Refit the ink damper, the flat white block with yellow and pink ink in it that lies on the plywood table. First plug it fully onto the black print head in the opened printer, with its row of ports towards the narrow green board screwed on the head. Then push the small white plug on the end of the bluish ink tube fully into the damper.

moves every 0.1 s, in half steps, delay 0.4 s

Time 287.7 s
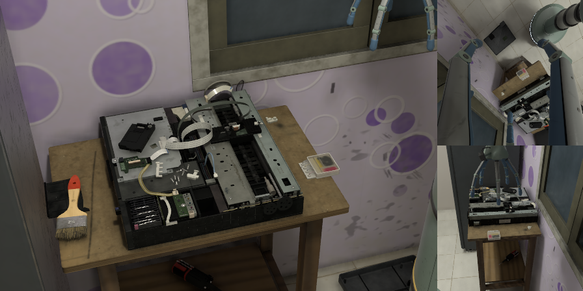C538 R591679576500600500403500474182t500400692i595469692m559581692r441581692l405469692e597576530

hold
R495520497t500506500i494502500m497495500r503495500l506502500
R483552494t500512500i489504500m493491500r507491500l511504500
R471582492t500511500i489504500m493491500r507491500l511504500
R467598491t500508500i490503500m494491500r506491500l510503500
R466606487502500502500t500506500i496501500m498497500r502497500l504501500
R466606489t500505500i496501500m498497500r502497500l504501500
R465604491t500499501i493502501m495494501r505494501l507502501
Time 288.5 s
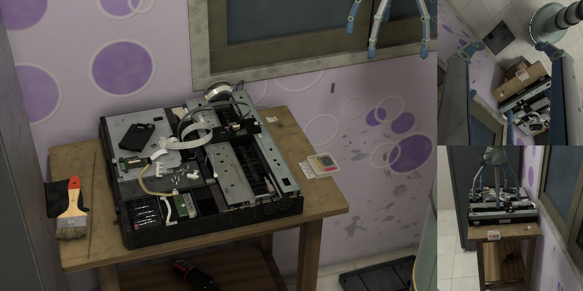C538 R589686576500600500403500475169t500409692i586472692m553573692r447573692l414472692e596579531

R466606489t500514503i470510502m481474502r519474502l530510502
R466608489t500501499i500500499m500499499r500499499l500500499
R468606489t500512499i489503500m493491500r507491500l511503500
R470608488t500494498i516495498m510514498r490514498l484495498
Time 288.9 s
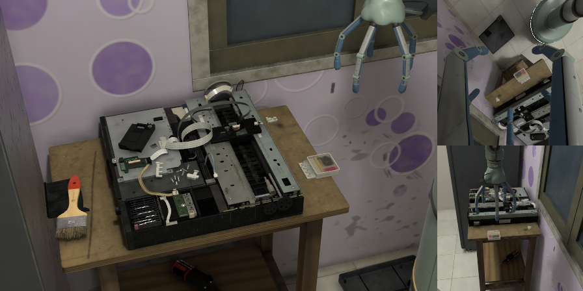C538 R582708573499600500403499474154t500417692i579474692m549568692r451568692l421474692e590591536

R471608490504500503500
R475606491
R477600493
R480586498
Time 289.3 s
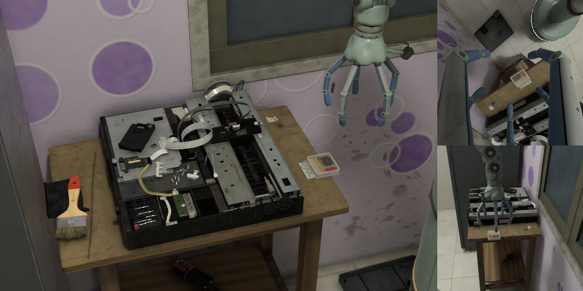C538 R575731571500600500403499474128t500426692i565479693m540555693r460556693l435479693e584608540

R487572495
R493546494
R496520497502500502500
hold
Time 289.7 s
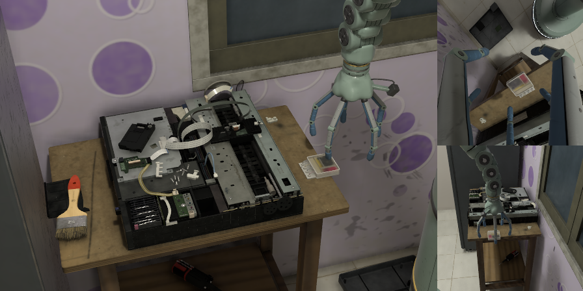C538 R569753570499600500403499474150t500419692i577475692m548566692r452566692l423475692e580627544

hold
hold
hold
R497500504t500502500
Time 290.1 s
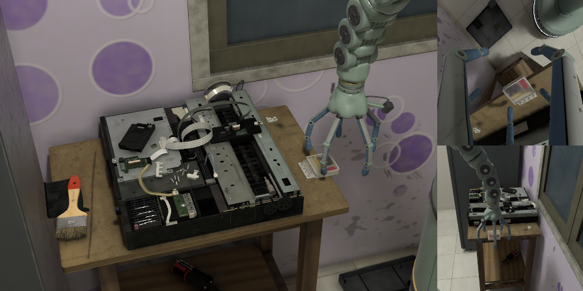C538 R568761569498600501403498474150t500419692i577475692m548566692r452566692l423475692e580636544

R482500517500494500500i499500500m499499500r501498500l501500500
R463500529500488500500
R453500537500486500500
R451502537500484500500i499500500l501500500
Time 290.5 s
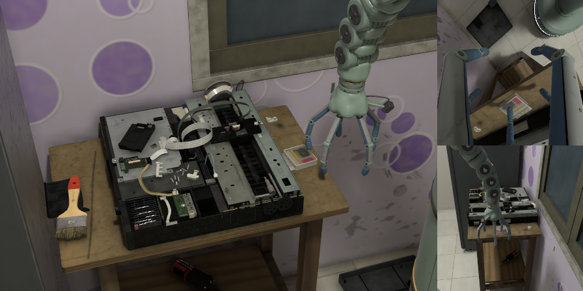C538 R568761569498600501403498474150t500419692i577475692m548566692r452566692l423475692e580636544

R461512531500486500500
R470522524502490500500
R485528513
R495526503
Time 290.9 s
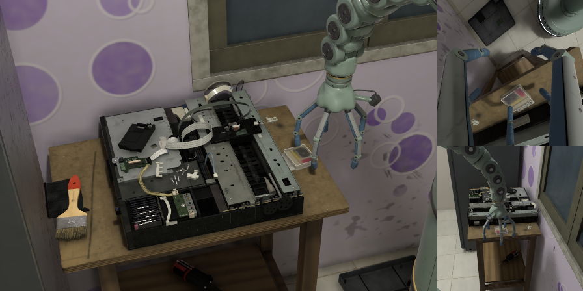C538 R560761575498600500406498466146t500421692i576475692m547565692r453564692l424475692e578640546

R500518498
hold
R500500500
hold
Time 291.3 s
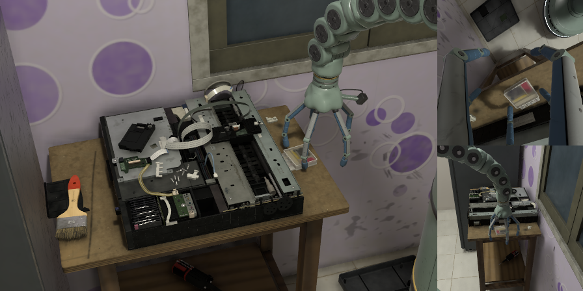C538 R555765580498600501408499461146t500421692i576475692m547565692r453564692l424475692e576648547

hold
Rt500505500i495502500m497496500r503496500l505502500
Rt500510500i490503500m494491500r506491500l510503500
Rt500510500i489504500m493491500r507491500l511504500
Rt500507500i489504500m493490500r507490500l511504500
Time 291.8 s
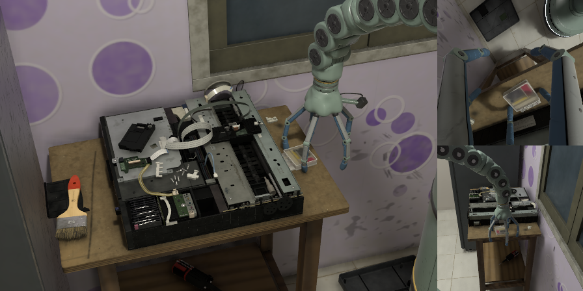C538 R555766580498600501408499461146t500421692i576475692m547565692r453564692l424475692e576650547

Rt500504500i490503500m494491500r506492500l510503500
Rt500504500i495502500m500501500r500501500l505502500
Rt500506500i497501500l503501500
Rt500499500i494502500m496494500r504494500l506502500
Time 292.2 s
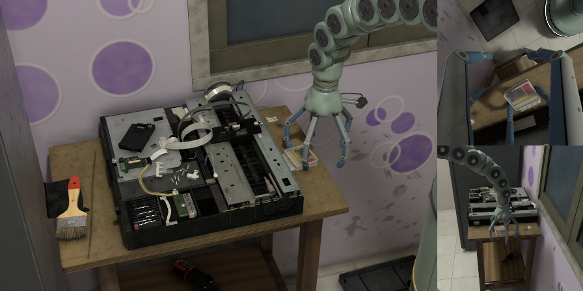C538 R555766580498600501408499461126t500431692i565479691m541556692r460556691l435479691e576650547

Rt500512499i475508497m483476498r517476498l525508497
Rt500528497i455515490m469458492r531458492l545515490
Rt500537494i451516485m463449486r537450486l549516485
Rt500493501i522493503m495493500r504494500l478493503
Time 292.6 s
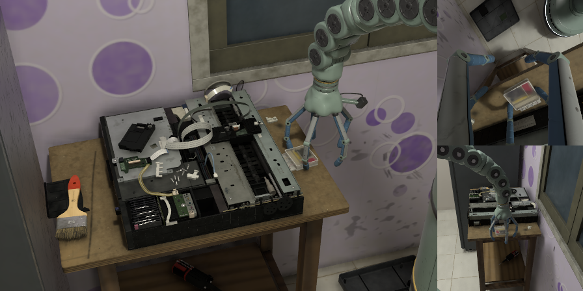C538 R555766580498600501408499461121t500437692i558481691m541556691r460555691l442481691e576650547

Rt500476503i542486509m496495500r503496500l458486509
Rm495494500
Rm494492500r505493500
Rm493491500r506491500
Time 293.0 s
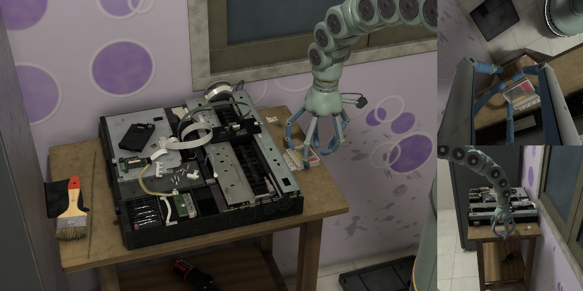C538 R555766580498600501408499461094t500468688i510497680m538552691r463551691l490497680e576650547

Rm493490500r507490500
Rm492489500r508489500
Rm491488500r509488500
Rm491487500r509487500
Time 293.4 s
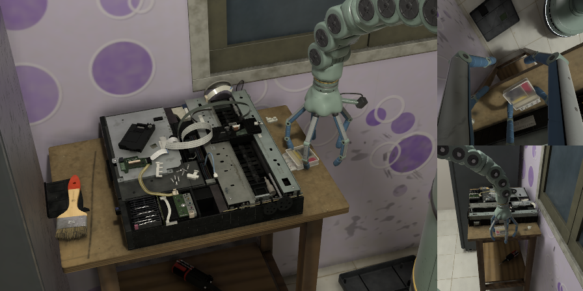C538 R555766580498600501408499461115t500440692i557482691m539553691r461553691l443482691e576650547

Rm490486500r510486500
R502496500m489485500r511485499
R514472503
R523442507m488484499r512484499
R517414506m488483499r512483499
R504400501m487482499r513482499
R491394492m486481499r514481499
R479398481
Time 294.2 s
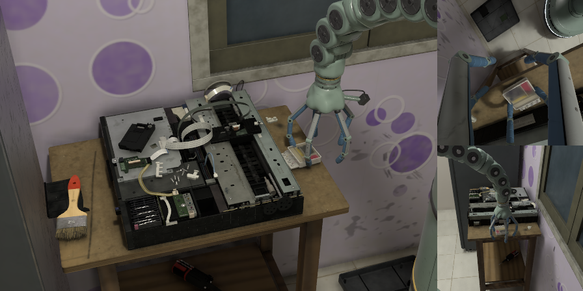C538 R557763580498600501408499461114t500440692i557482691m538553692r462553691l443482691e576648547

R459422463498502500500m485480498r515480498
R437450442496504499500m485479498r515479498
R423478427496506499500m484478498r516478498
R419494426498506500500r516477498
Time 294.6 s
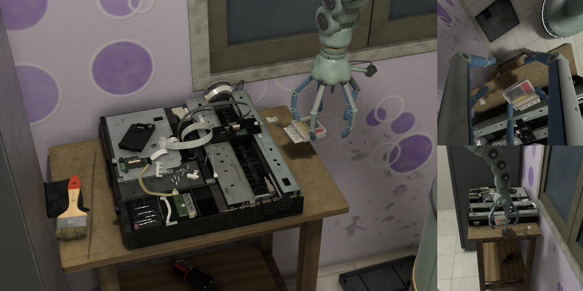C538 R558742579498600502408499461114t500440692i557482691m538553692r462553691l443482691e577629545

R419500426500506502500m483477497r517477497
R420504424498506502500m483476497r518476497
R422504422498506500500m482475497r518475497
R420504424498506500500r519474497
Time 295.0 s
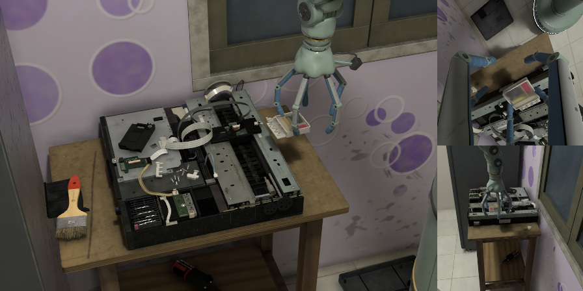C538 R544732567498600502407499464114t500440692i557482691m538552692r462553691l443482691e566616536

R420502424m481474497
R420502424500504502500m481473496r520473497
R420504424500506500500m480473496
R421506426498506500500m480472496r521471496
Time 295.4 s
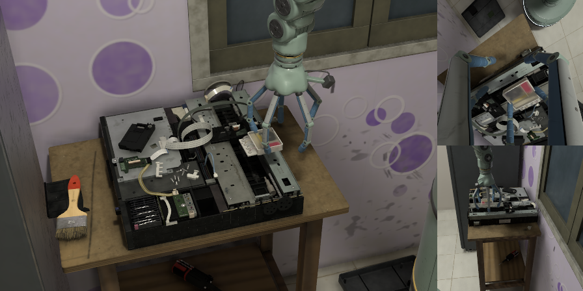C538 R528733551498600502405499468114t500440692i557482691m538552691r462552691l443482691e553615524

R430520436498504502500m479472496
R438534446m479471496r522470496
R451538463500502502500m478470495r522469496
R468538479r523469495
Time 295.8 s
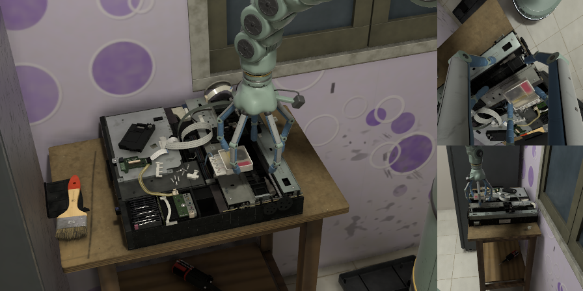C538 R510734535499600502404499472113t500440692i557482691m538552691r462552691l443482691e541616512

R486524491m478469495r523468495
R495506497m477469495r524467495
Rm477468495
R500500500r525466495
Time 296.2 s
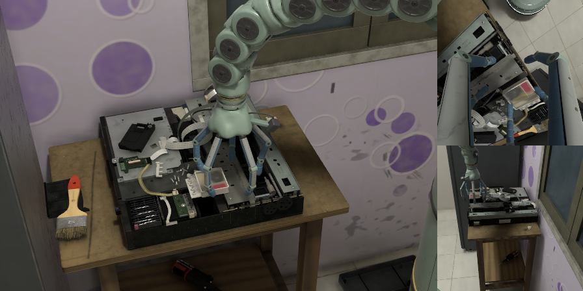C538 R499741525499600501403499474113t500440692i557482691m538552691r462552691l443482691e533623506

Rm476467495
Rr525465494
R500500502
R499508504500498500500m475466494
R499514504
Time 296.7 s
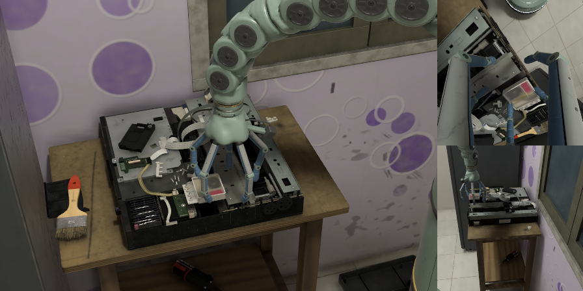C538 R497743524498600501403498474113t500440692i557482691m538552691r462552691l443482691e532626506

R499518504500498500500m475465494
R502518502
R502518502500498500500
R502516500
hold
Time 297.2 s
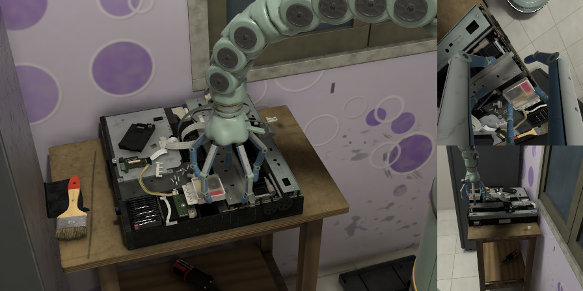C538 R497744524498600501404498473113t500440692i557482691m538552691r462552691l443482691e532628507

Rt500496500i504499500m477468496r523468496l496499500
Rt500490500i510497500m480473498r520473498l490497500
R502500502t500485500i514495500m484478500r516478500l486495500
R504500503t500488500i512496500m486481500r514481500l488496500
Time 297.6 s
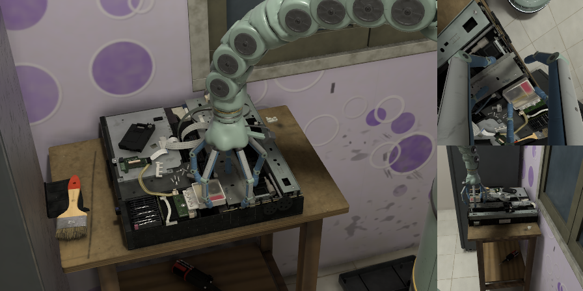C538 R497748525498600501404499472113t500440692i557482691m538552691r462552691l443482691e532631509

Rm487482500r513482500
R502500500m488484500r512484500
R502500500t500504500i496501500m487482499r513482499l504501500
Rt500499500i501500500m491488501r509487501l499500500
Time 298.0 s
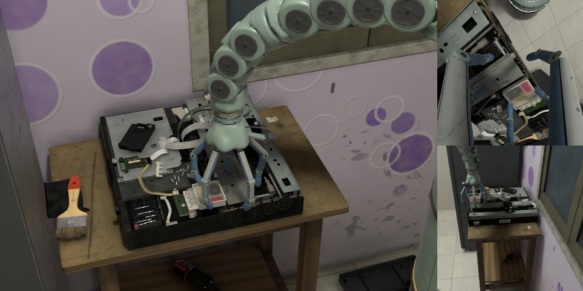C538 R498748525498600501404498472120t500430692i566479692m538552692r462552692l434479692e532631509

Rt500496500i503499500m493491501r507490501l497499500
Rm495493501r505492501
Rm496495500r504494500
Rm498497500r503496500
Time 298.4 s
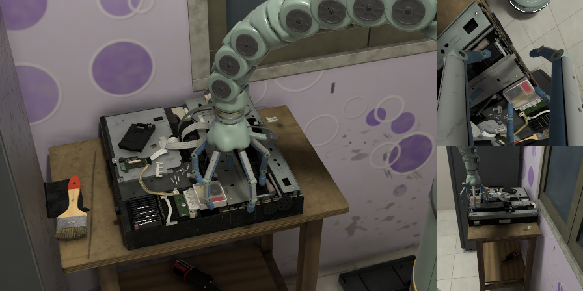C538 R498748525498600501404498472125t500425692i572477692m538553693r462553693l428477692e532631509

Rm499499500r501498500
Rm500500499r500500499
Rm501502500r499502500
Rm502503500r498503500
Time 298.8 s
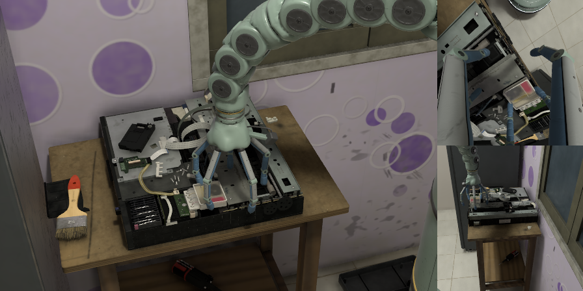C538 R498748525498600501404498472129t500421692i574476692m539554693r461554693l426476692e532631509

Rm503504500r497504500
Rm504505499r496505499
Rm504506499r496506499
hold
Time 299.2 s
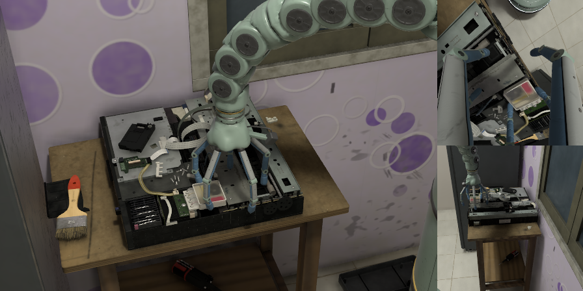C538 R498748525498600501404498472132t500421692i574476692m541556693r460556693l426476692e532631509

Rr498503499
hold
hold
hold
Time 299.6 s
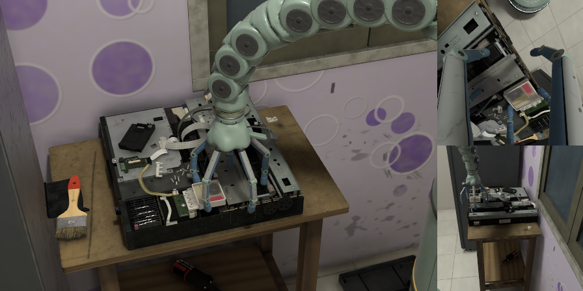C538 R498748525498600501404498472142t500421692i574476692m545562692r455562692l426476692e532631509

R500486500
R500470500
R496462499
R492464498
R484466497
R483470494
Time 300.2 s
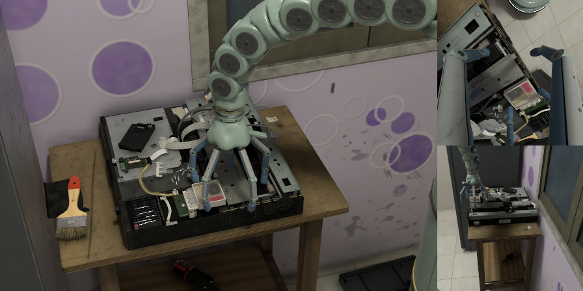C538 R498746525498600501404498472145t500421692i574476692m546563692r454564691l426476692e532630508

R489482496
hold
hold
hold
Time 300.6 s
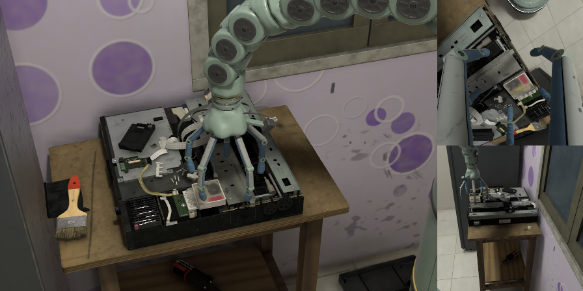C538 R496738525498600501404498472145t500421692i574476692m546563692r454564691l426476692e532624507

Rt500499500i504499500m501502500r499501501l496499500
Rt500494501i519494497m504506500r496505501l481494497
Rt500486501i542486489m509512500r492511501l458486488
Rt500487501i545485484m511515500r490514500l455485484
Rt500488499i541487478m508512499r492511499l459487478
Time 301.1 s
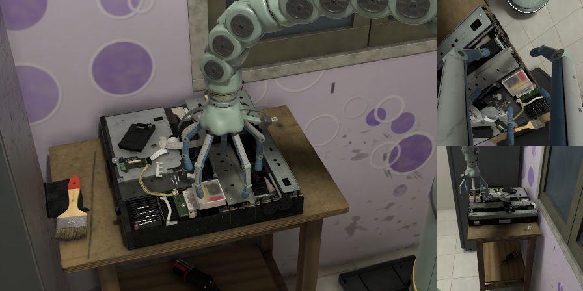C538 R495737524498600501404498472145t500421692i575476692m546563692r454564691l425476692e532623506

Rt500492498l477493484
Rt500495499i512496490l488496490
hold
hold
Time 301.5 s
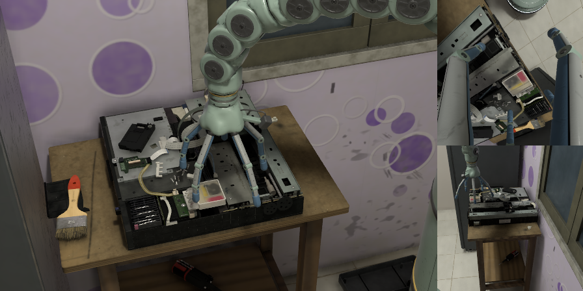C538 R495737524498600501404498472179t500406693i621461679m557578692r444578692l379461678e532623506

R488500498500500502500t500507500m497495500r503495500
R479500494499502504500t500512500m493491500r507491500
R475500493497502504500t500511500m493490500r507491500
R475500493497502504500t500508500m493491500r507491500
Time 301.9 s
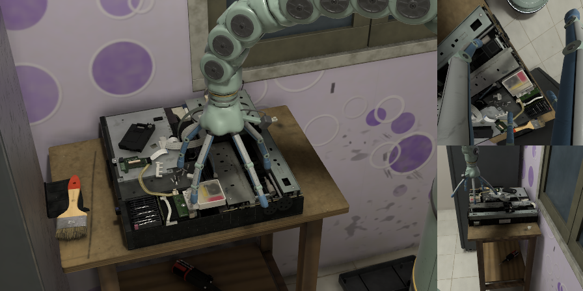C538 R495737524498600501404498472182t500400692i638455666m559581691r441581691l362455665e532623506

R473500492497502505500t500506500m493491500r507491500
R476500489t500505500m493491500r507491500
R477502491497500504500t500506500m493491500r507491500
R477504493497500505500t500507500m493491500r507491500
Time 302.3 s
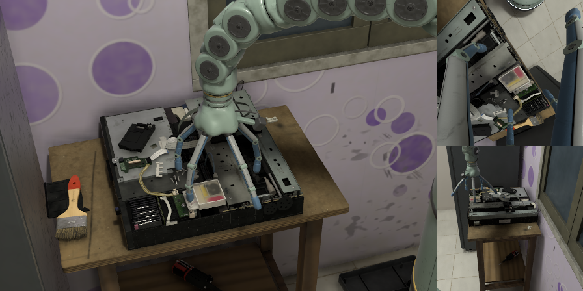C538 R491737523496600500404496473163t500412692i638455665m551571692r449571692l362455665e531625506

R475506495t500508500m493491500r507491500
R473506494t500508500m493490500r507491500
R473510492t500509500m493490500r507491500
R479516494t500509500m493490500r507490500
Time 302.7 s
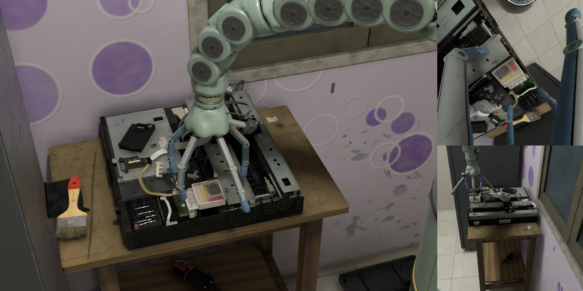C538 R485737521493600498404493474138t500420692i638455665m543559692r457559692l362455665e529627507

R481516494t500509500m493490500r507490500
R480512496t500509500m493490500r507490500
R491508496t500510500m493490500r507490500
Rt500510500m493490500r507490500
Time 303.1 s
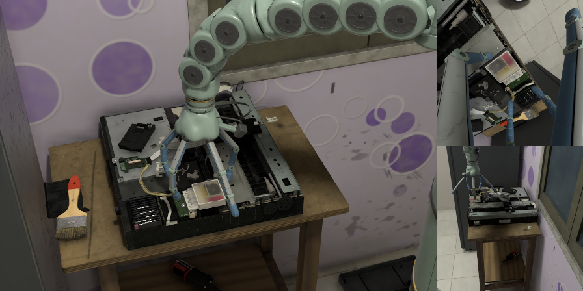C538 R480739520492600497404492474110t500431692i638455665m534547692r466547692l362455665e527631507

Rt500511500m493490500r507490500
Rt500512500m493490500r507490500
Rt500512500m493490500r507490500
Rt500512500m493490500r507490500
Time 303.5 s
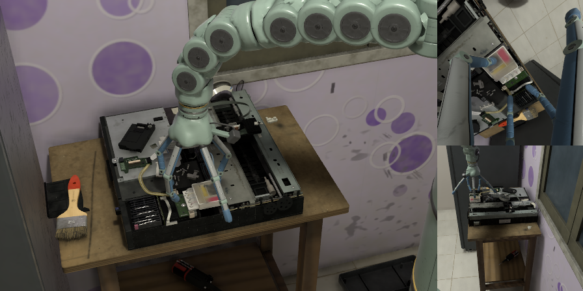C538 R477741519492600498404492474081t500444692i638455665m525534692r475534692l362455665e525635506

Rt500513500m493490500r507490500
Rt500513500m497496500r503495500
Rt500513500m497496500r503496500
Rt500513500
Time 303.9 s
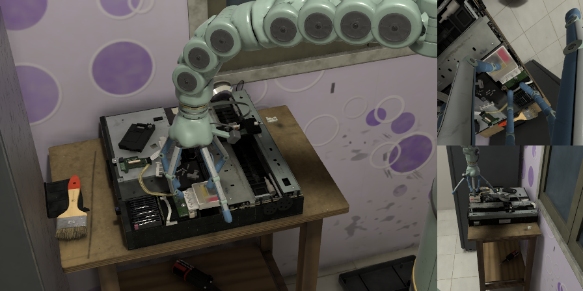C538 R477741519492600498404491474051t500459692i638455665m516522692r484522692l362455665e525635506

Rt500505498i499500501m496494498r504494498l501500501
Rt500515493i494502506m491487494r509487494l504501504
Rt500504499i501500500m499498499r501498499l500500501
Rt500511498i496501503m497496498r503496498l504501504
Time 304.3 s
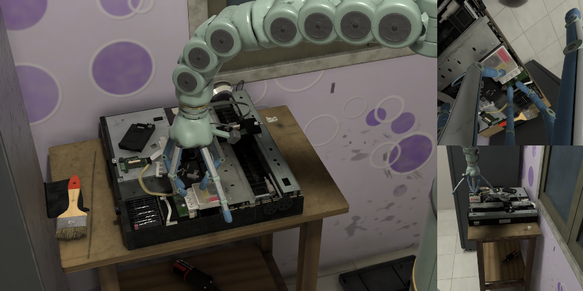C538 R477741519492600498404491474027t500476692i638455665m510514692r489514692l362455665e525635506

Rt500513496i494502505m494492496r506492496l509503507
R500502500t500495502i503499498m504505502r496505502l498499498
R500508500
R500514500t500489505
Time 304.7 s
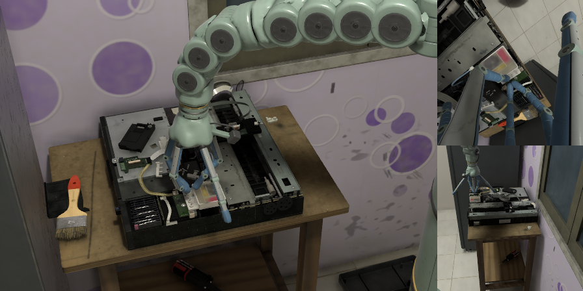C538 R477741519492600498404491474009t500488689i636456668m506508689r494508689l363456667e525635506

R500514500
R500512502
R500510502
R500510500
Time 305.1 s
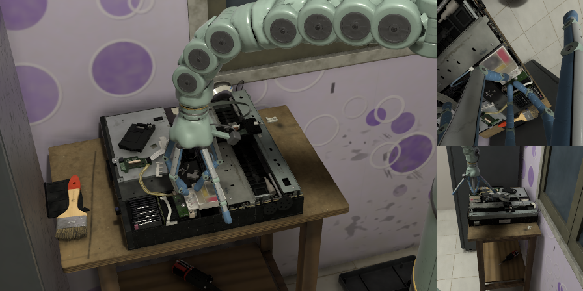C538 R477742519492600497404491474017t500485691i637455666m509512691r491512691l363455666e525636506

R498510500
R498512500
R498516500
R496518499
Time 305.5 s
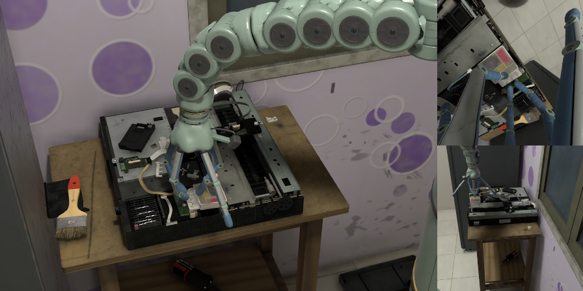C538 R477745519492600497404492474020t500484692i638455666m509513691r491513691l362455666e525638507

R496518499t500498501
R496518499
R494518499t500497502
R494518499t500496503
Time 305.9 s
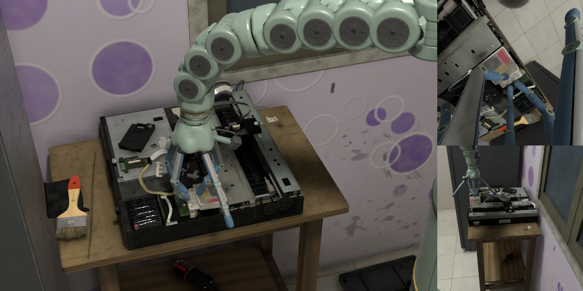C538 R478745519493600498404492474018t500486690i638455666m509513691r491513691l362455666e525639507

Rt500496504
hold
Rt500496504
R494516499
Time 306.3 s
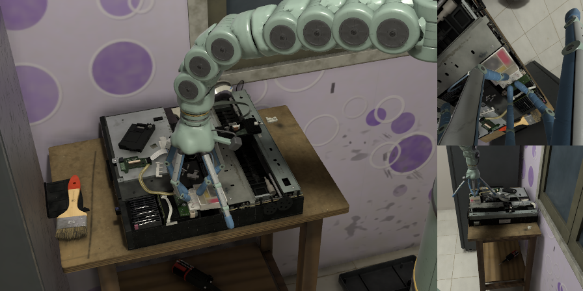C538 R478746519493600498404493474018t500486689i638455666m509513691r491513691l362455666e525639507

R496496499t500496504
R500474502
R512468519504500501500
R527474536508502500500t500502498
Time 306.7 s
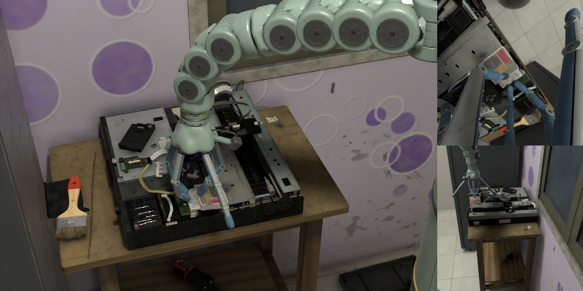C538 R478746519493600498404493474019t500484691i638455666m509513691r491513691l362455666e525639507

R533492546509502498500t500503497
R532496552511500496500
R534500550511500494500
R533504548511500494500
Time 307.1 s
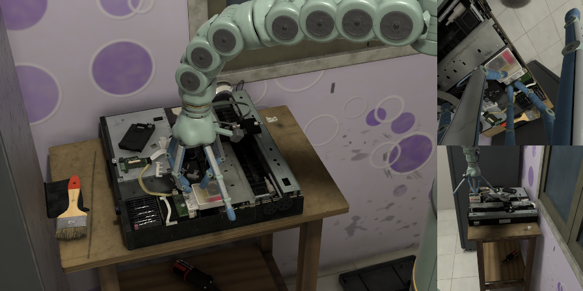C538 R480741522493600500404493474022t500481694i638455666m509513691r491513691l362455666e526634507

R528504541509500496500
R520502531507500497500
R511500517504500499500
hold
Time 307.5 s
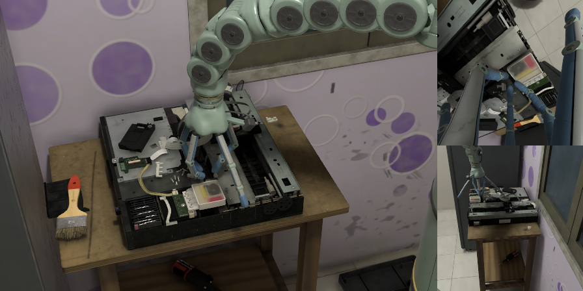C538 R487740533495600507403497474020t500483691i638455666m509513691r491513691l362455666e529631509

hold
hold
R500512500
R500524500
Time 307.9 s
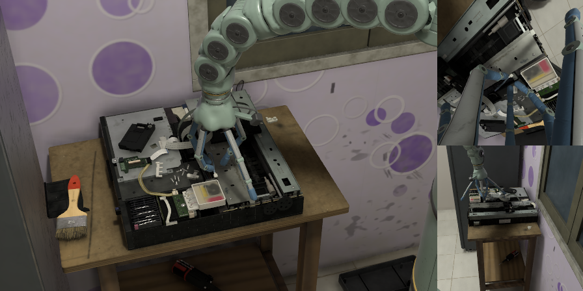C538 R491741538497599511403500474020t500483691i638455666m509513691r491513691l362455666e530630511

R498530500
R498528500
R500524502
R500522502
R500514500
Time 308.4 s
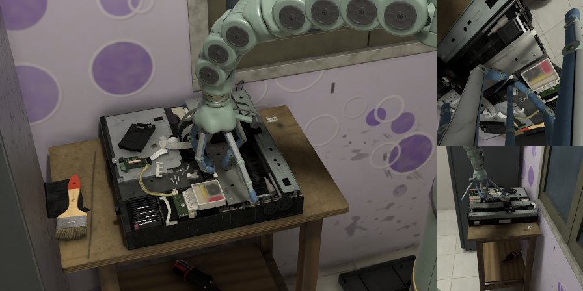C538 R491743538497599511403500474020t500483691i638455666m509513691r491513691l362455666e530632511

hold
hold
hold
Rt500503500m499499500r501498500
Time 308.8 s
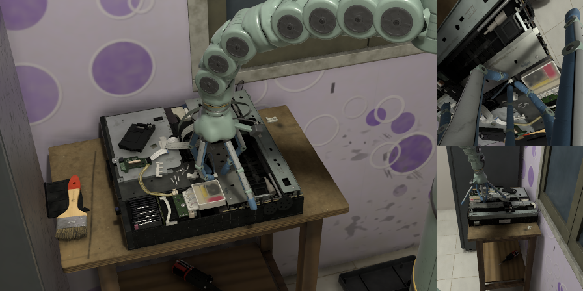C538 R491749539497599512403500474020t500483691i638455666m509513691r491513691l362455666e530637512

Rt500505500m498497500r502497500
Rt500505500r502497500
Rt500505500m498497500r502497500
Rt500505500m498497500r502497500
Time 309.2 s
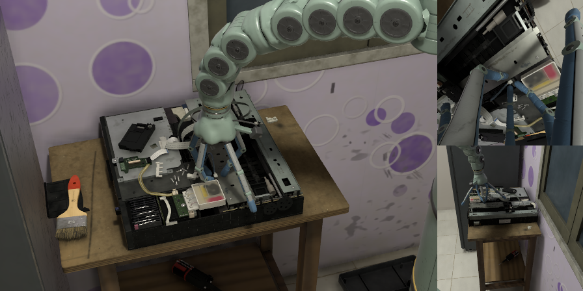C538 R491749538497599512403500474020t500483691i638455666m509513691r491513691l362455666e529638512

Rt500505500m498497500r502497500
Rt500501500m500499500r500499500
Rt500506497i498501502m497496498r503496498l502501502
Rt500511495i491503508m494492496r506492496l506502506
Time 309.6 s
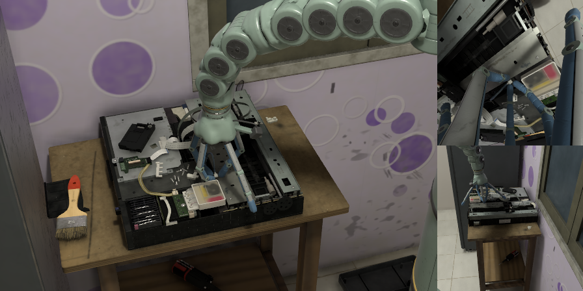C538 R491749538497599512403500474011t500489691i638455666m507510691r493510691l362455666e529638512

Rt500515493m492490495r508489495l509503508
Ri491503507l509503508
Rt500512495i491503507m494492496r506491496l509503507
Rt500510496i491503507m495494497r505493497l509503507
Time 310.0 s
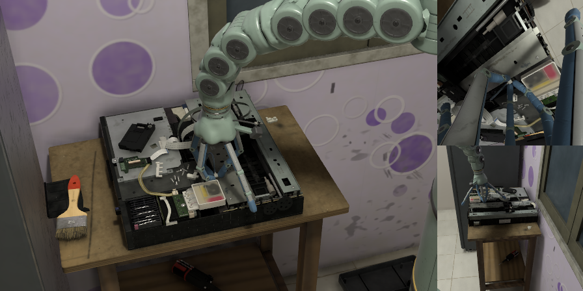C538 R491749538497599512403500474009t500491692i638455666m507509692r493509692l362455666e529638512

Ri490503506l508503506
Ri490503506l508503506
Ri490503506
R500492500i490503505l502501501
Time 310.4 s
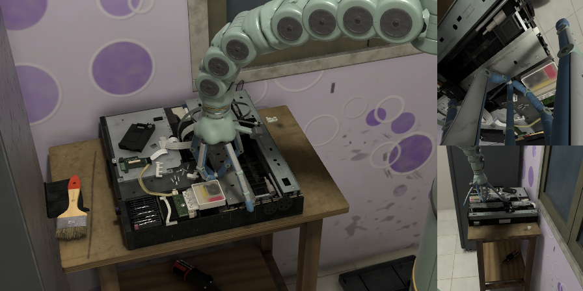C538 R491749538497599512403500474007t500492691i626459676m506508691r494508691l373459675e529638512

R500480500i491503505l498499499
R500470500498500500500i494502503l498499499
R497468495496500499500i496501502l502501501
R494476489488500498500r505493496l501500500
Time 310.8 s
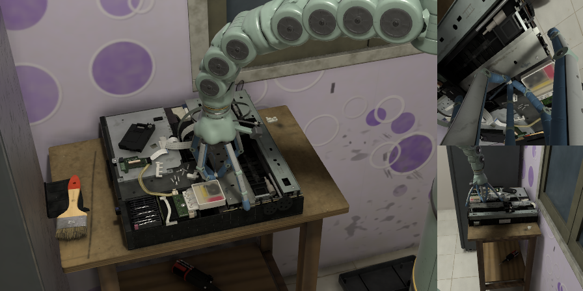C538 R491749538497599512403500474007t500492691i615463683m506508691r494508691l382462682e529638512

R492488480479500494500
R493500474471500492500
R493502474471500492500t500512495m494492496r506491496l492497495
R496502481479498494500t500514494m493491495r507490495e495550513
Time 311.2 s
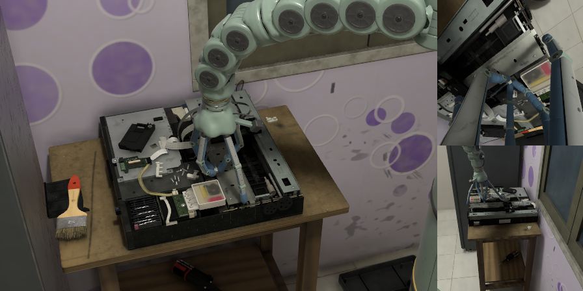C538 R491744538497599510403500474007t500492691i604466689m506508691r494508691l383462683e530633511

Rm493490495e493526505
Rt500512495i499500500m494492496r506491496
Rt500510496m495494497r505493497
hold
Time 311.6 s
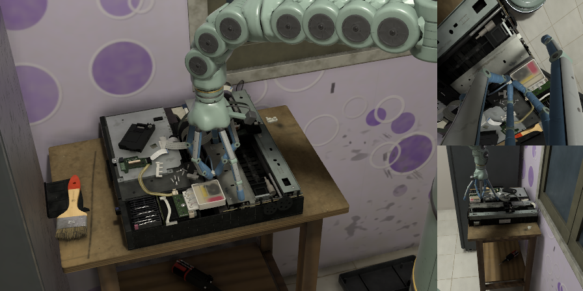C538 R489742532502600493403500474007t500492691i603466689m506508691r494508691l388464686e530641517

hold
R501504496e498494498
R500504492e495484495
R499506494e493486494
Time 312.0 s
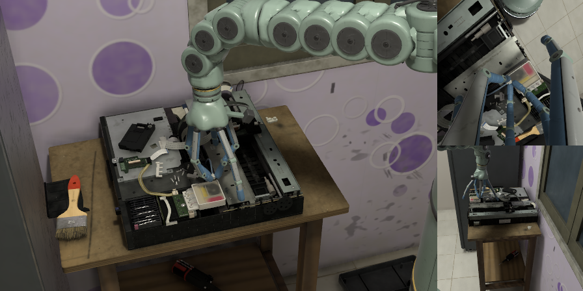C538 R489743531503599489404500474007t500492691i602467689m506508691r494508691l381461682e529644517

R501510496e493496496
R500506502
R498502500
R498498500
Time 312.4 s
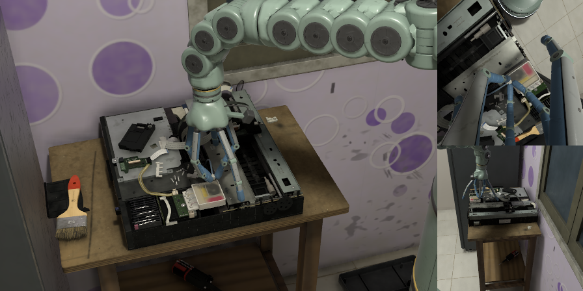C538 R489743530503599489404500474007t500492691i602467689m506508691r494508691l381461682e529643517

R500502500
hold
hold
hold
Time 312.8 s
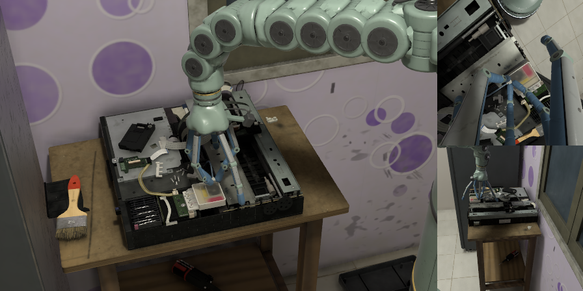C538 R489744529503599489404500474007t500492691i602467689m506508691r494508691l381461682e528643516

Rt500505498m498497499r502496499
Rt500501500m500500501r500500501
Rt500499500m501501500r499501500
Rt500499500
Rt500498499m501502499r499502499
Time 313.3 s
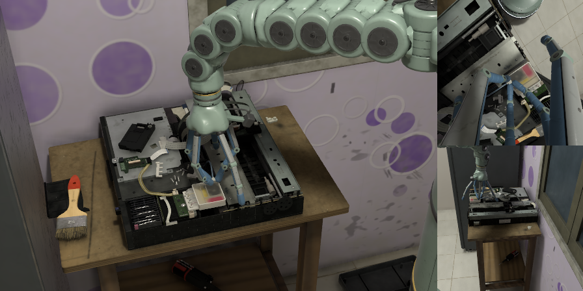C538 R489745529503599489404500474007t500492691i602467689m506508691r494508691l381461682e528643516

Rt500497500m502503500r498502500
Rt500492500i515495492m504506500r496506500l492497494
Ri520494489m503504500
Ri520494488m502502500r498503500l486495488
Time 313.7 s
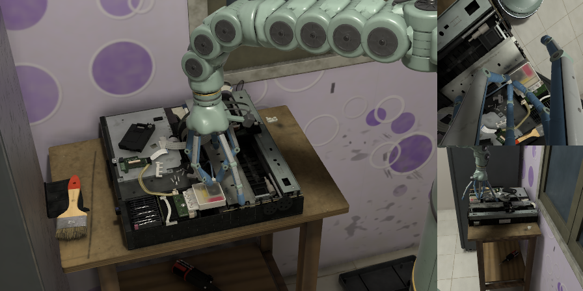C538 R489745529503599489404500474010t500490692i602467689m507509691r493510692l381461682e528643516

Ri517494488l489496491
R500492500i514495489l490497491
R500480500i511496491l492497493
R500472500500506502500i507498494
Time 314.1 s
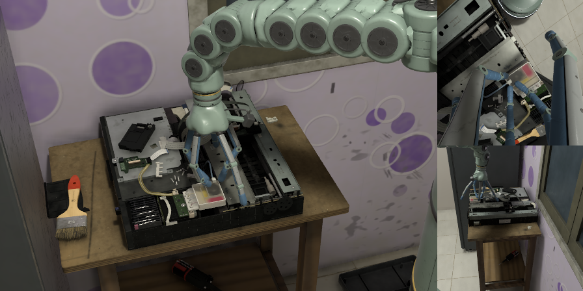C538 R489745529503599489404500474023t500482692i615463683m510514691r490514691l375459677e528643516

R502474500501512506500
R504480499502520511500t500495499i502499498m504505500r497504500l499500499
R504482501505528515500t500489499m507509500r494509500l497499497
R506486499505532517500t500488500m507510500r493509500
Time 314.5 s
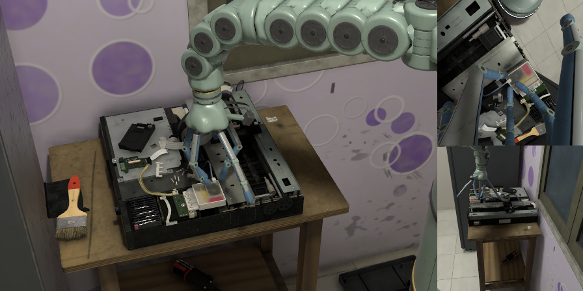C538 R489743529503599489404500474024t500481692i634456669m511514691r489515691l363456667e528641516

R506486499504532519500
R506488499503526515500
hold
hold
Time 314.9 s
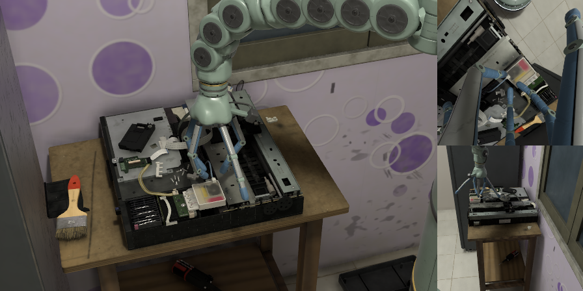C538 R489738529494599491401493487035t500476691i638455665m514519691r486519691l364456668e531630516

hold
hold
Rr499501500
Rt500490503i494502505m506508503r494508503l504501503
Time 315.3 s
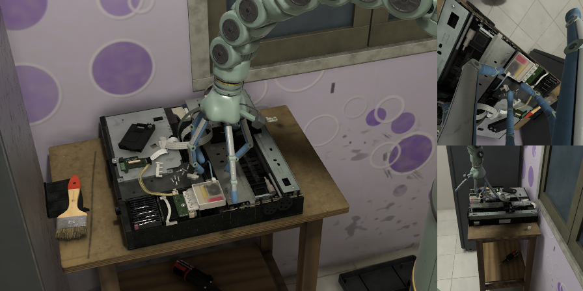C538 R490736530483598495402483505050t500468692i638455665m518525691r482525691l363456667e534621513

Rt500468506i481506515m519526506r481526506l517506513
Rt500452503i467511522m532544503r469543503l530510519
Rt500450497i465511520m532545497r468545496l526508514
Rt500465494i476508512m521530494r478530494l522507508
hold
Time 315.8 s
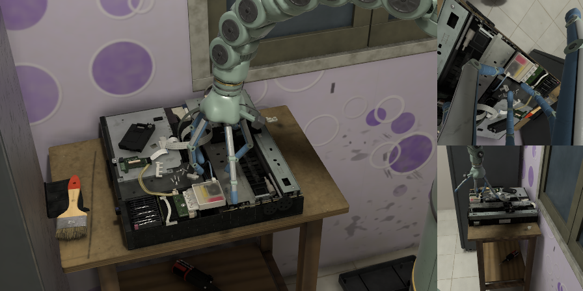C538 R490736530483598495401483504055t500466692i637456666m520527692r480527692l365456669e534621513

Rt500493498
hold
Rt500499500
Rt500503500i498501500m499499500r501499500l502501500
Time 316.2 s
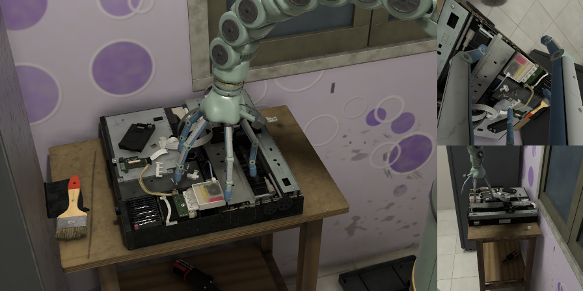C538 R490736530483598495401483504177t500407693i599468690m556577693r444577693l400467690e534621513

Rt500510500i493502500m496494500r504495500l507502500
Rt500512500i489504500m493490500r507490500l512504500
Rt500510500i490503500m493491500r506491500l512504500
Rt500507500i490503500m493491500r506491500l512504500
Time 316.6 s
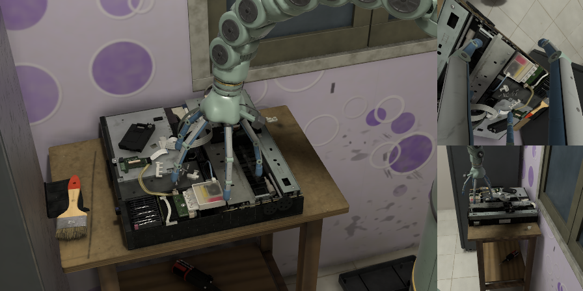C538 R490736530483598495401483504182t500400691i596469692m559581691r441581692l405469691e534621513

Rt500505500i490503500m493491500r506491500l512504500
Rt500505500i490503500m493491500r506491500l512504500
Rt500506500i490503500m493491500r506491500l512504500
Rt500507500i490503500m493491500r506491500l512504500
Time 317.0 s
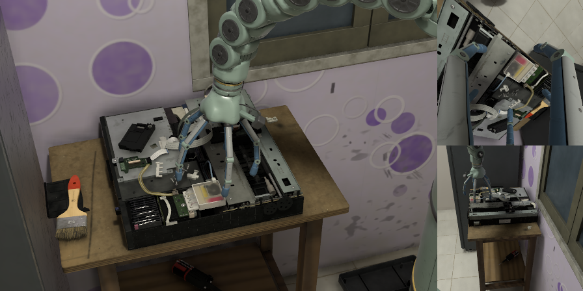C538 R490736530483598495401483504161t500414691i583473692m551570692r449571692l419474691e534621513

Rt500508500i490503500m493491500r506491500l512504500
Rt500509500i490503500m493490500r506491500l512504500
Rt500509500i490503500m493490500r506491500l512504500
Rt500509500i489503500m493490500r507491500l512504500
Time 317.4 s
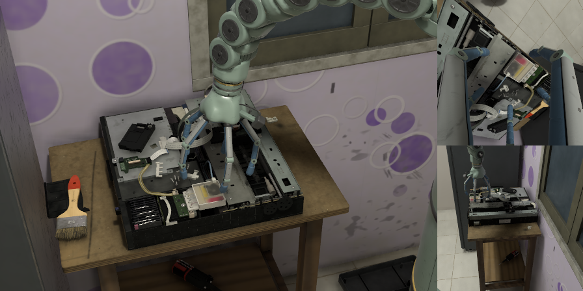C538 R490736530483598495401483504140t500420691i572477692m543560692r456561692l432478691e534621513

Rt500510500i489503500m493490500r507491500l511504500
Rt500510500i489504500m493490500r507490500l511504500
Rt500510500i489504500m493490500r507490500l511504500
Rt500510500i488504500m493490500r507490500l511504500
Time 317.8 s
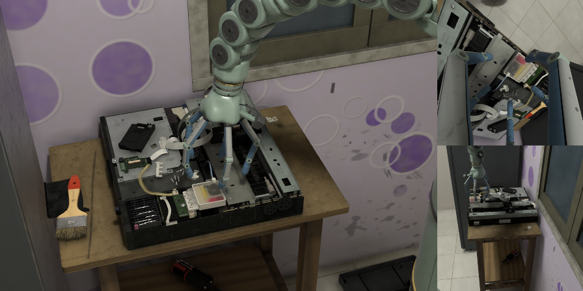C538 R490736530483598495401483504110t500433691i558481692m533546692r465548692l450484691e534621513

Rt500512500i488504500m493490500r507490500l511504500
Rt500512500i488504500m493490500r508490500l511504500
Rt500512500i488504500m493490500r508489500l511504500
Rt500512500i488504500m493490500r508489500l511504500
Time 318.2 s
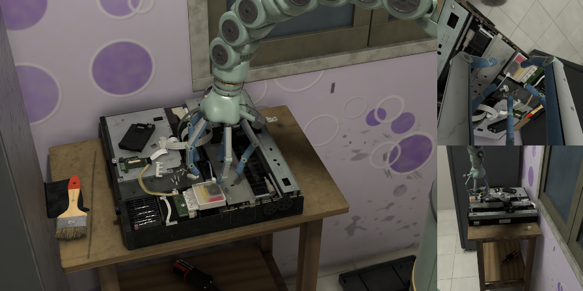C538 R490736530483598495401483504081t500446691i544486692m524533692r474536692l464488691e534621513

Rt500512500i487504500m493490500r508489500l505502500
Rt500512500i489504500m497496500r504495500l505502500
Rt500512500i494502500m497496500r504495500l503501500
Rt500512500i496501500
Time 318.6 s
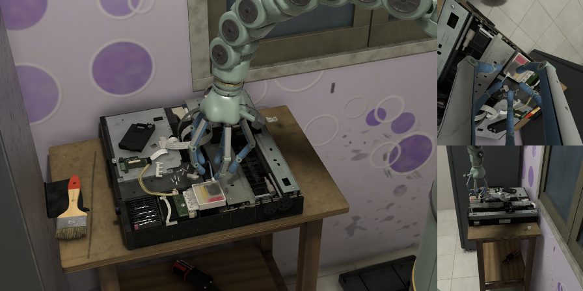C538 R490736530483598495401483504049t500462692i528491692m515521692r483523692l478493691e534621513

Rt500506498i489503496m493491497r507490496l510503497
Rt500501500i499500500m500499500r501499500l501500500
Rt500502500i502499500m501502500r499502500l498499500
hold
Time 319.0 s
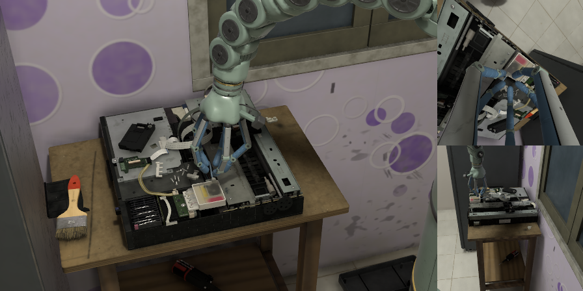C538 R490736530483598495401483504028t500476692i517495692m510514692r489515692l484495692e534621513

R500502500
R500506500500502500500
R500508500
R500508500
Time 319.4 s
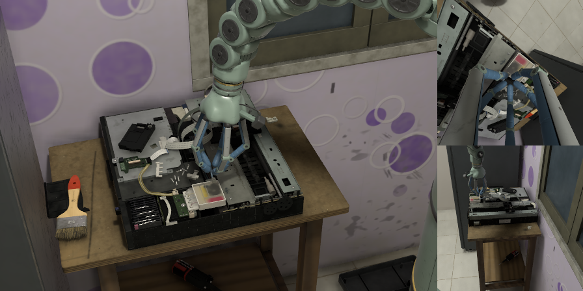C538 R490736530483598495401483504018t500483691i514495691m509512691r491512691l486495691e534621513

R500508500l501500500
R500508500
R500508500502502500500
R500508500
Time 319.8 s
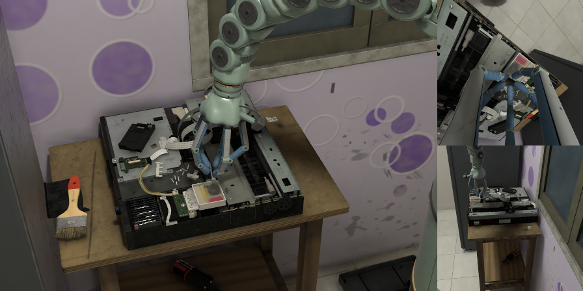C538 R490737530483598495401484505019t500484691i515495691m509513691r491513691l485495691e534622513

R500506500
R500506502
R500504502t500502500i497501500m499498500r502498500l502501500
R500502500t500505498i492502497m495494497r505494497l507502497
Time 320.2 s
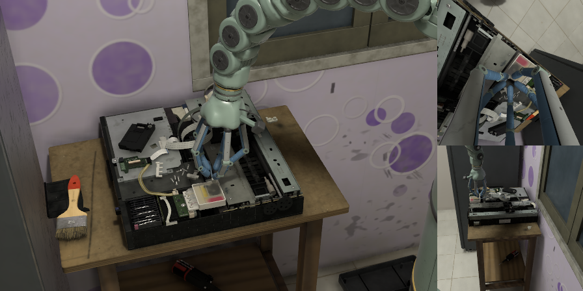C538 R490739530483598496402484506019t500484691i515495691m509513691r491513691l485495691e533624513

Rt500499500i499500500m500500501r500500501l499500500
Rt500502499i497501499m498497499r502497499l503501499
Rt500510496i487504494m492489494r508488494l513504495
Rt500498501i502499501m500501500r500500501l497499501
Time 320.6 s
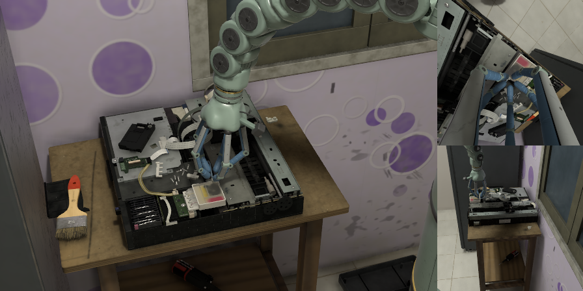C538 R490740530483598496402483506017t500486691i514496691m509512691r491512691l486496691e533625513

Rt500497501i501500501m500500501r500500501l498499501
Rt500499501i499500500m499499500r501499500l500500501
Rt500501501i500500501m500500501r501499500l500500501
Rt500502501i498500501m499498501r502498501l501500501
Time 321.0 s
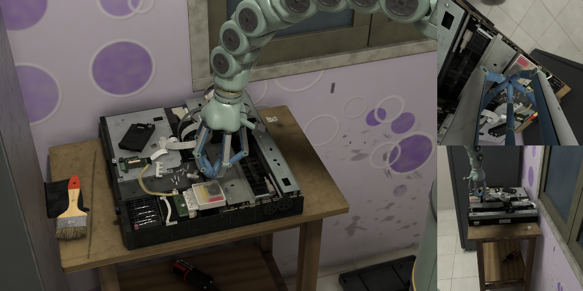C538 R490740530483598496402483506004t500491689i507498688m505506689r496506689l493498688e533625513

Rt500502501l502501501
Rt500504501i497501501m498497501r502497501
Rt500505500i496501500m497496500r503495500l504501500
Rt500506500i495502500m496495499l505502500
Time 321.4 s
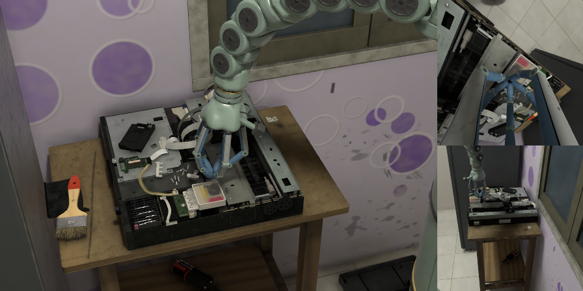C538 R490740530483598496402483506008t500488691i510497690m506508691r495508691l490497690e533625513

Rt500507499i494502499
Rm496495499r503496498l506502499
Rt500507497i491503496m494491496r507491495l509503496
Rt500508497i490503496
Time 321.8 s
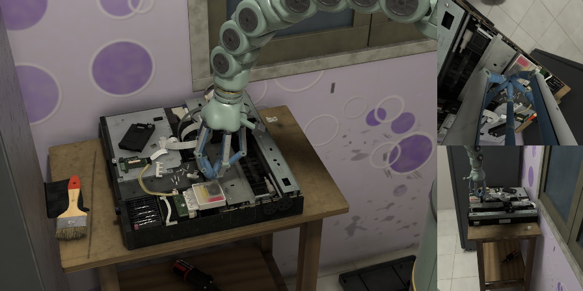C538 R490740530483598496402483506004t500491692i508497692m505507693r496506693l491497692e533625513

Rl509503496
Rm494491496
R500504500t500507497i491503496
R500510500
R500512500m494492496
R500510500
R502508500r506492496l508503497
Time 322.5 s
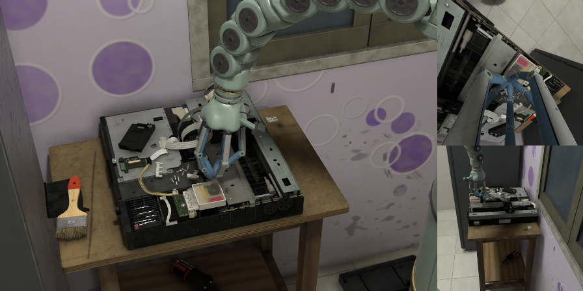C538 R490740530483598496402483506001t500493693i507498693m504506693r496505693l492498692e533625513

R504508501t500508496i489503495m493490495r507490495l510503495
R506508501t500524488i469510483m480472482r520472482l531510483
R506508501t500538477i451516466m469458465r531457465l548516467
R506508501t500542473i446518459m466453458r534453458l554517460
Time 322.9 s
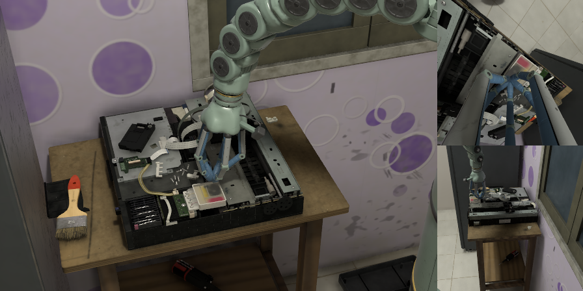C538 R490742530483598496402483506002t500493693i507498693m504506693r496505693l492498692e533626513

R506508501t500541474r534453458
R506508501t500540475i447517461m467455460r533454459l552517462
R506508501t500533482i456514471m472462470r528462470l543514472
R504508501t500528485i462512477m476467476r524467476l537512478
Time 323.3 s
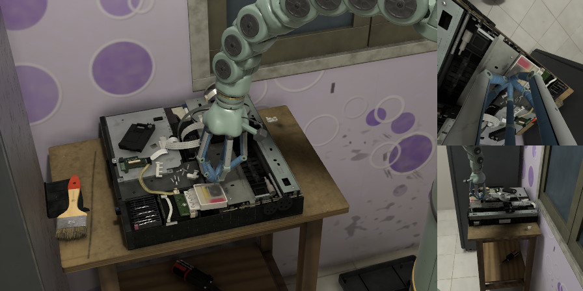C538 R491744530483598496402483506000t500495691i505498692m503505692r498503692l494498691e534627514

R502508500t500529484i461513475m475466474r525466474l539513476
R500512500t500530483i459513474m474464473r526465473l540513475
R500514500t500531483i458514473m473463472r526464472l542514474
R500516500t500532482i457514471m473462471r527463471l543514473
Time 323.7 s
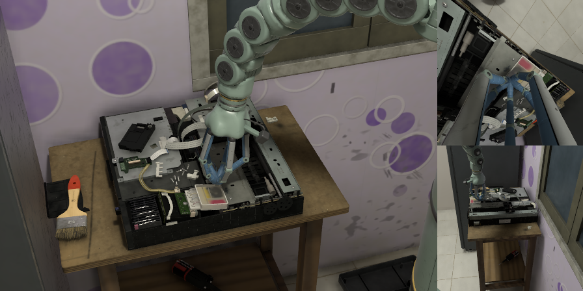C538 R492745530483598496402483506000t500495691i505498692m504505692r498503692l494498691e534628514

R498520500t500533481i455515470m472461469r528462470l544514471
Rt500534480i454515469m471460468r528461469l545515470
R500520498t500535479i453515468m470459467r529460467l546515469
Rt500536479i452516467m470458466r530459466l547515468
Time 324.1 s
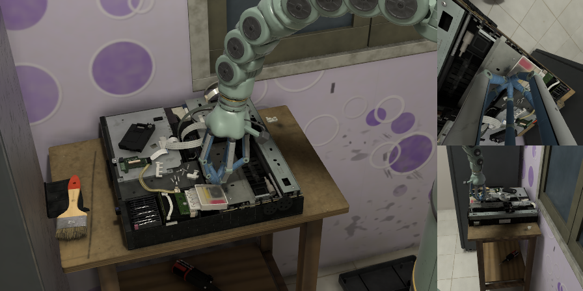C538 R492745530483598496402483506000t500495691i505498692m504505692r498503691l494498691e534628514

Rt500537478i451516465m469457464r531458465l548516467
Rt500538477i450516464m468456463r531457463l550516465
Rt500539476i449517462m468455461r532456462l551516464
R500522498t500540475i447517461m467455460r532455460l552517462
R500524498i446517460m466454459r533454460
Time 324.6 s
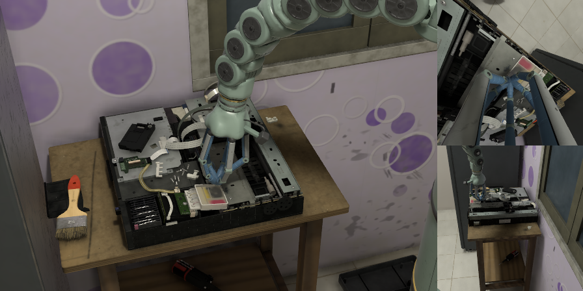C538 R492745531483598496402483506000t500495691i505498692m504505692r498503691l494498691e534629515

Rr533454459l553517461
hold
hold
R498526498
R498528498
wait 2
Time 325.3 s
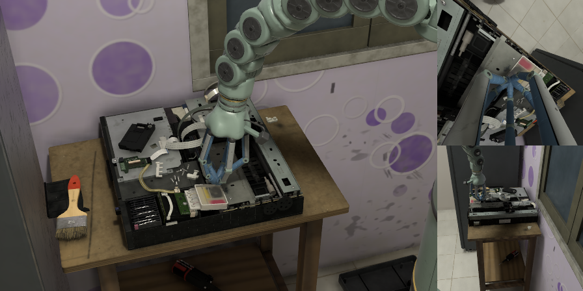C538 R492746531482598496402483506000t500495691i505498692m504505692r498503691l494498691e534629515

R495514497
R493500496
R489488496
R491474496r533455460
R496458497
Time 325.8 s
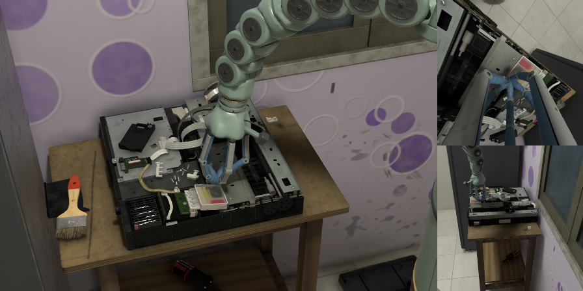C538 R492746531482598496402483506000t500495691i505498692m503505692r498503691l494498691e534629515

R500442500i448517461m467455460r532456460l552517462
R504426501t500523485i465511476m478469475r521471476l535511477
R510418502t500490497i502499495m501501494r498503495l498499495
R518416502t500475500i531490500m519525499r480527500l470490500
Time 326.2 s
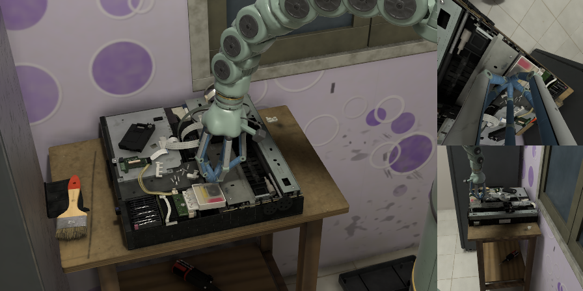C538 R490743530483598496402483506000t500496691i505498692m503505692r498503691l494498691e533627514

R527420499t500466503i533489502m520528501r478530502l468489502
R524430501t500473503
R518448502498500498500
R508470502
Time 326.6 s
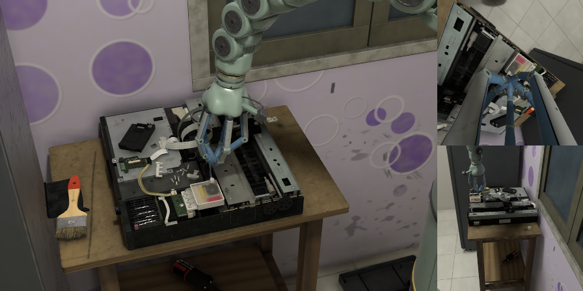C538 R491728530482598497402483506000t500494689i506498690m504506690r497504690l493498690e535614511

hold
hold
hold
hold
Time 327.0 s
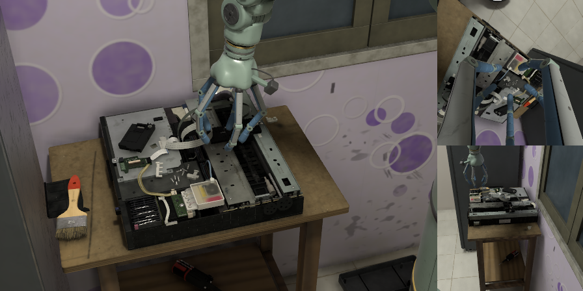C538 R496714530483598496402483506069t500459692i538488692m524533691r476533692l462488692e539601508

hold
hold
hold
hold
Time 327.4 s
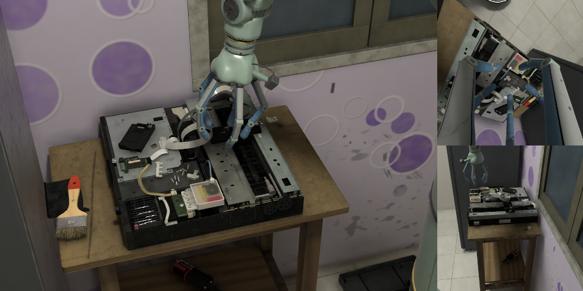C538 R496712530483598496402483506070t500459692i538487692m524533691r476533692l461487692e539600508

hold
hold
hold
hold
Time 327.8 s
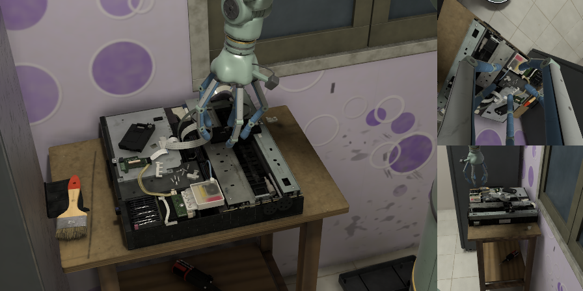C538 R496712530483599496402484506070t500459692i538487692m524533691r476533692l461487692e539600508

hold
hold
hold
hold
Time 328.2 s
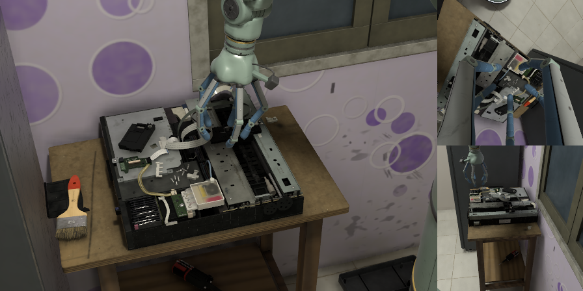C538 R496712530483599496402484506070t500459692i538487692m524533691r476533692l461487692e539600508

done
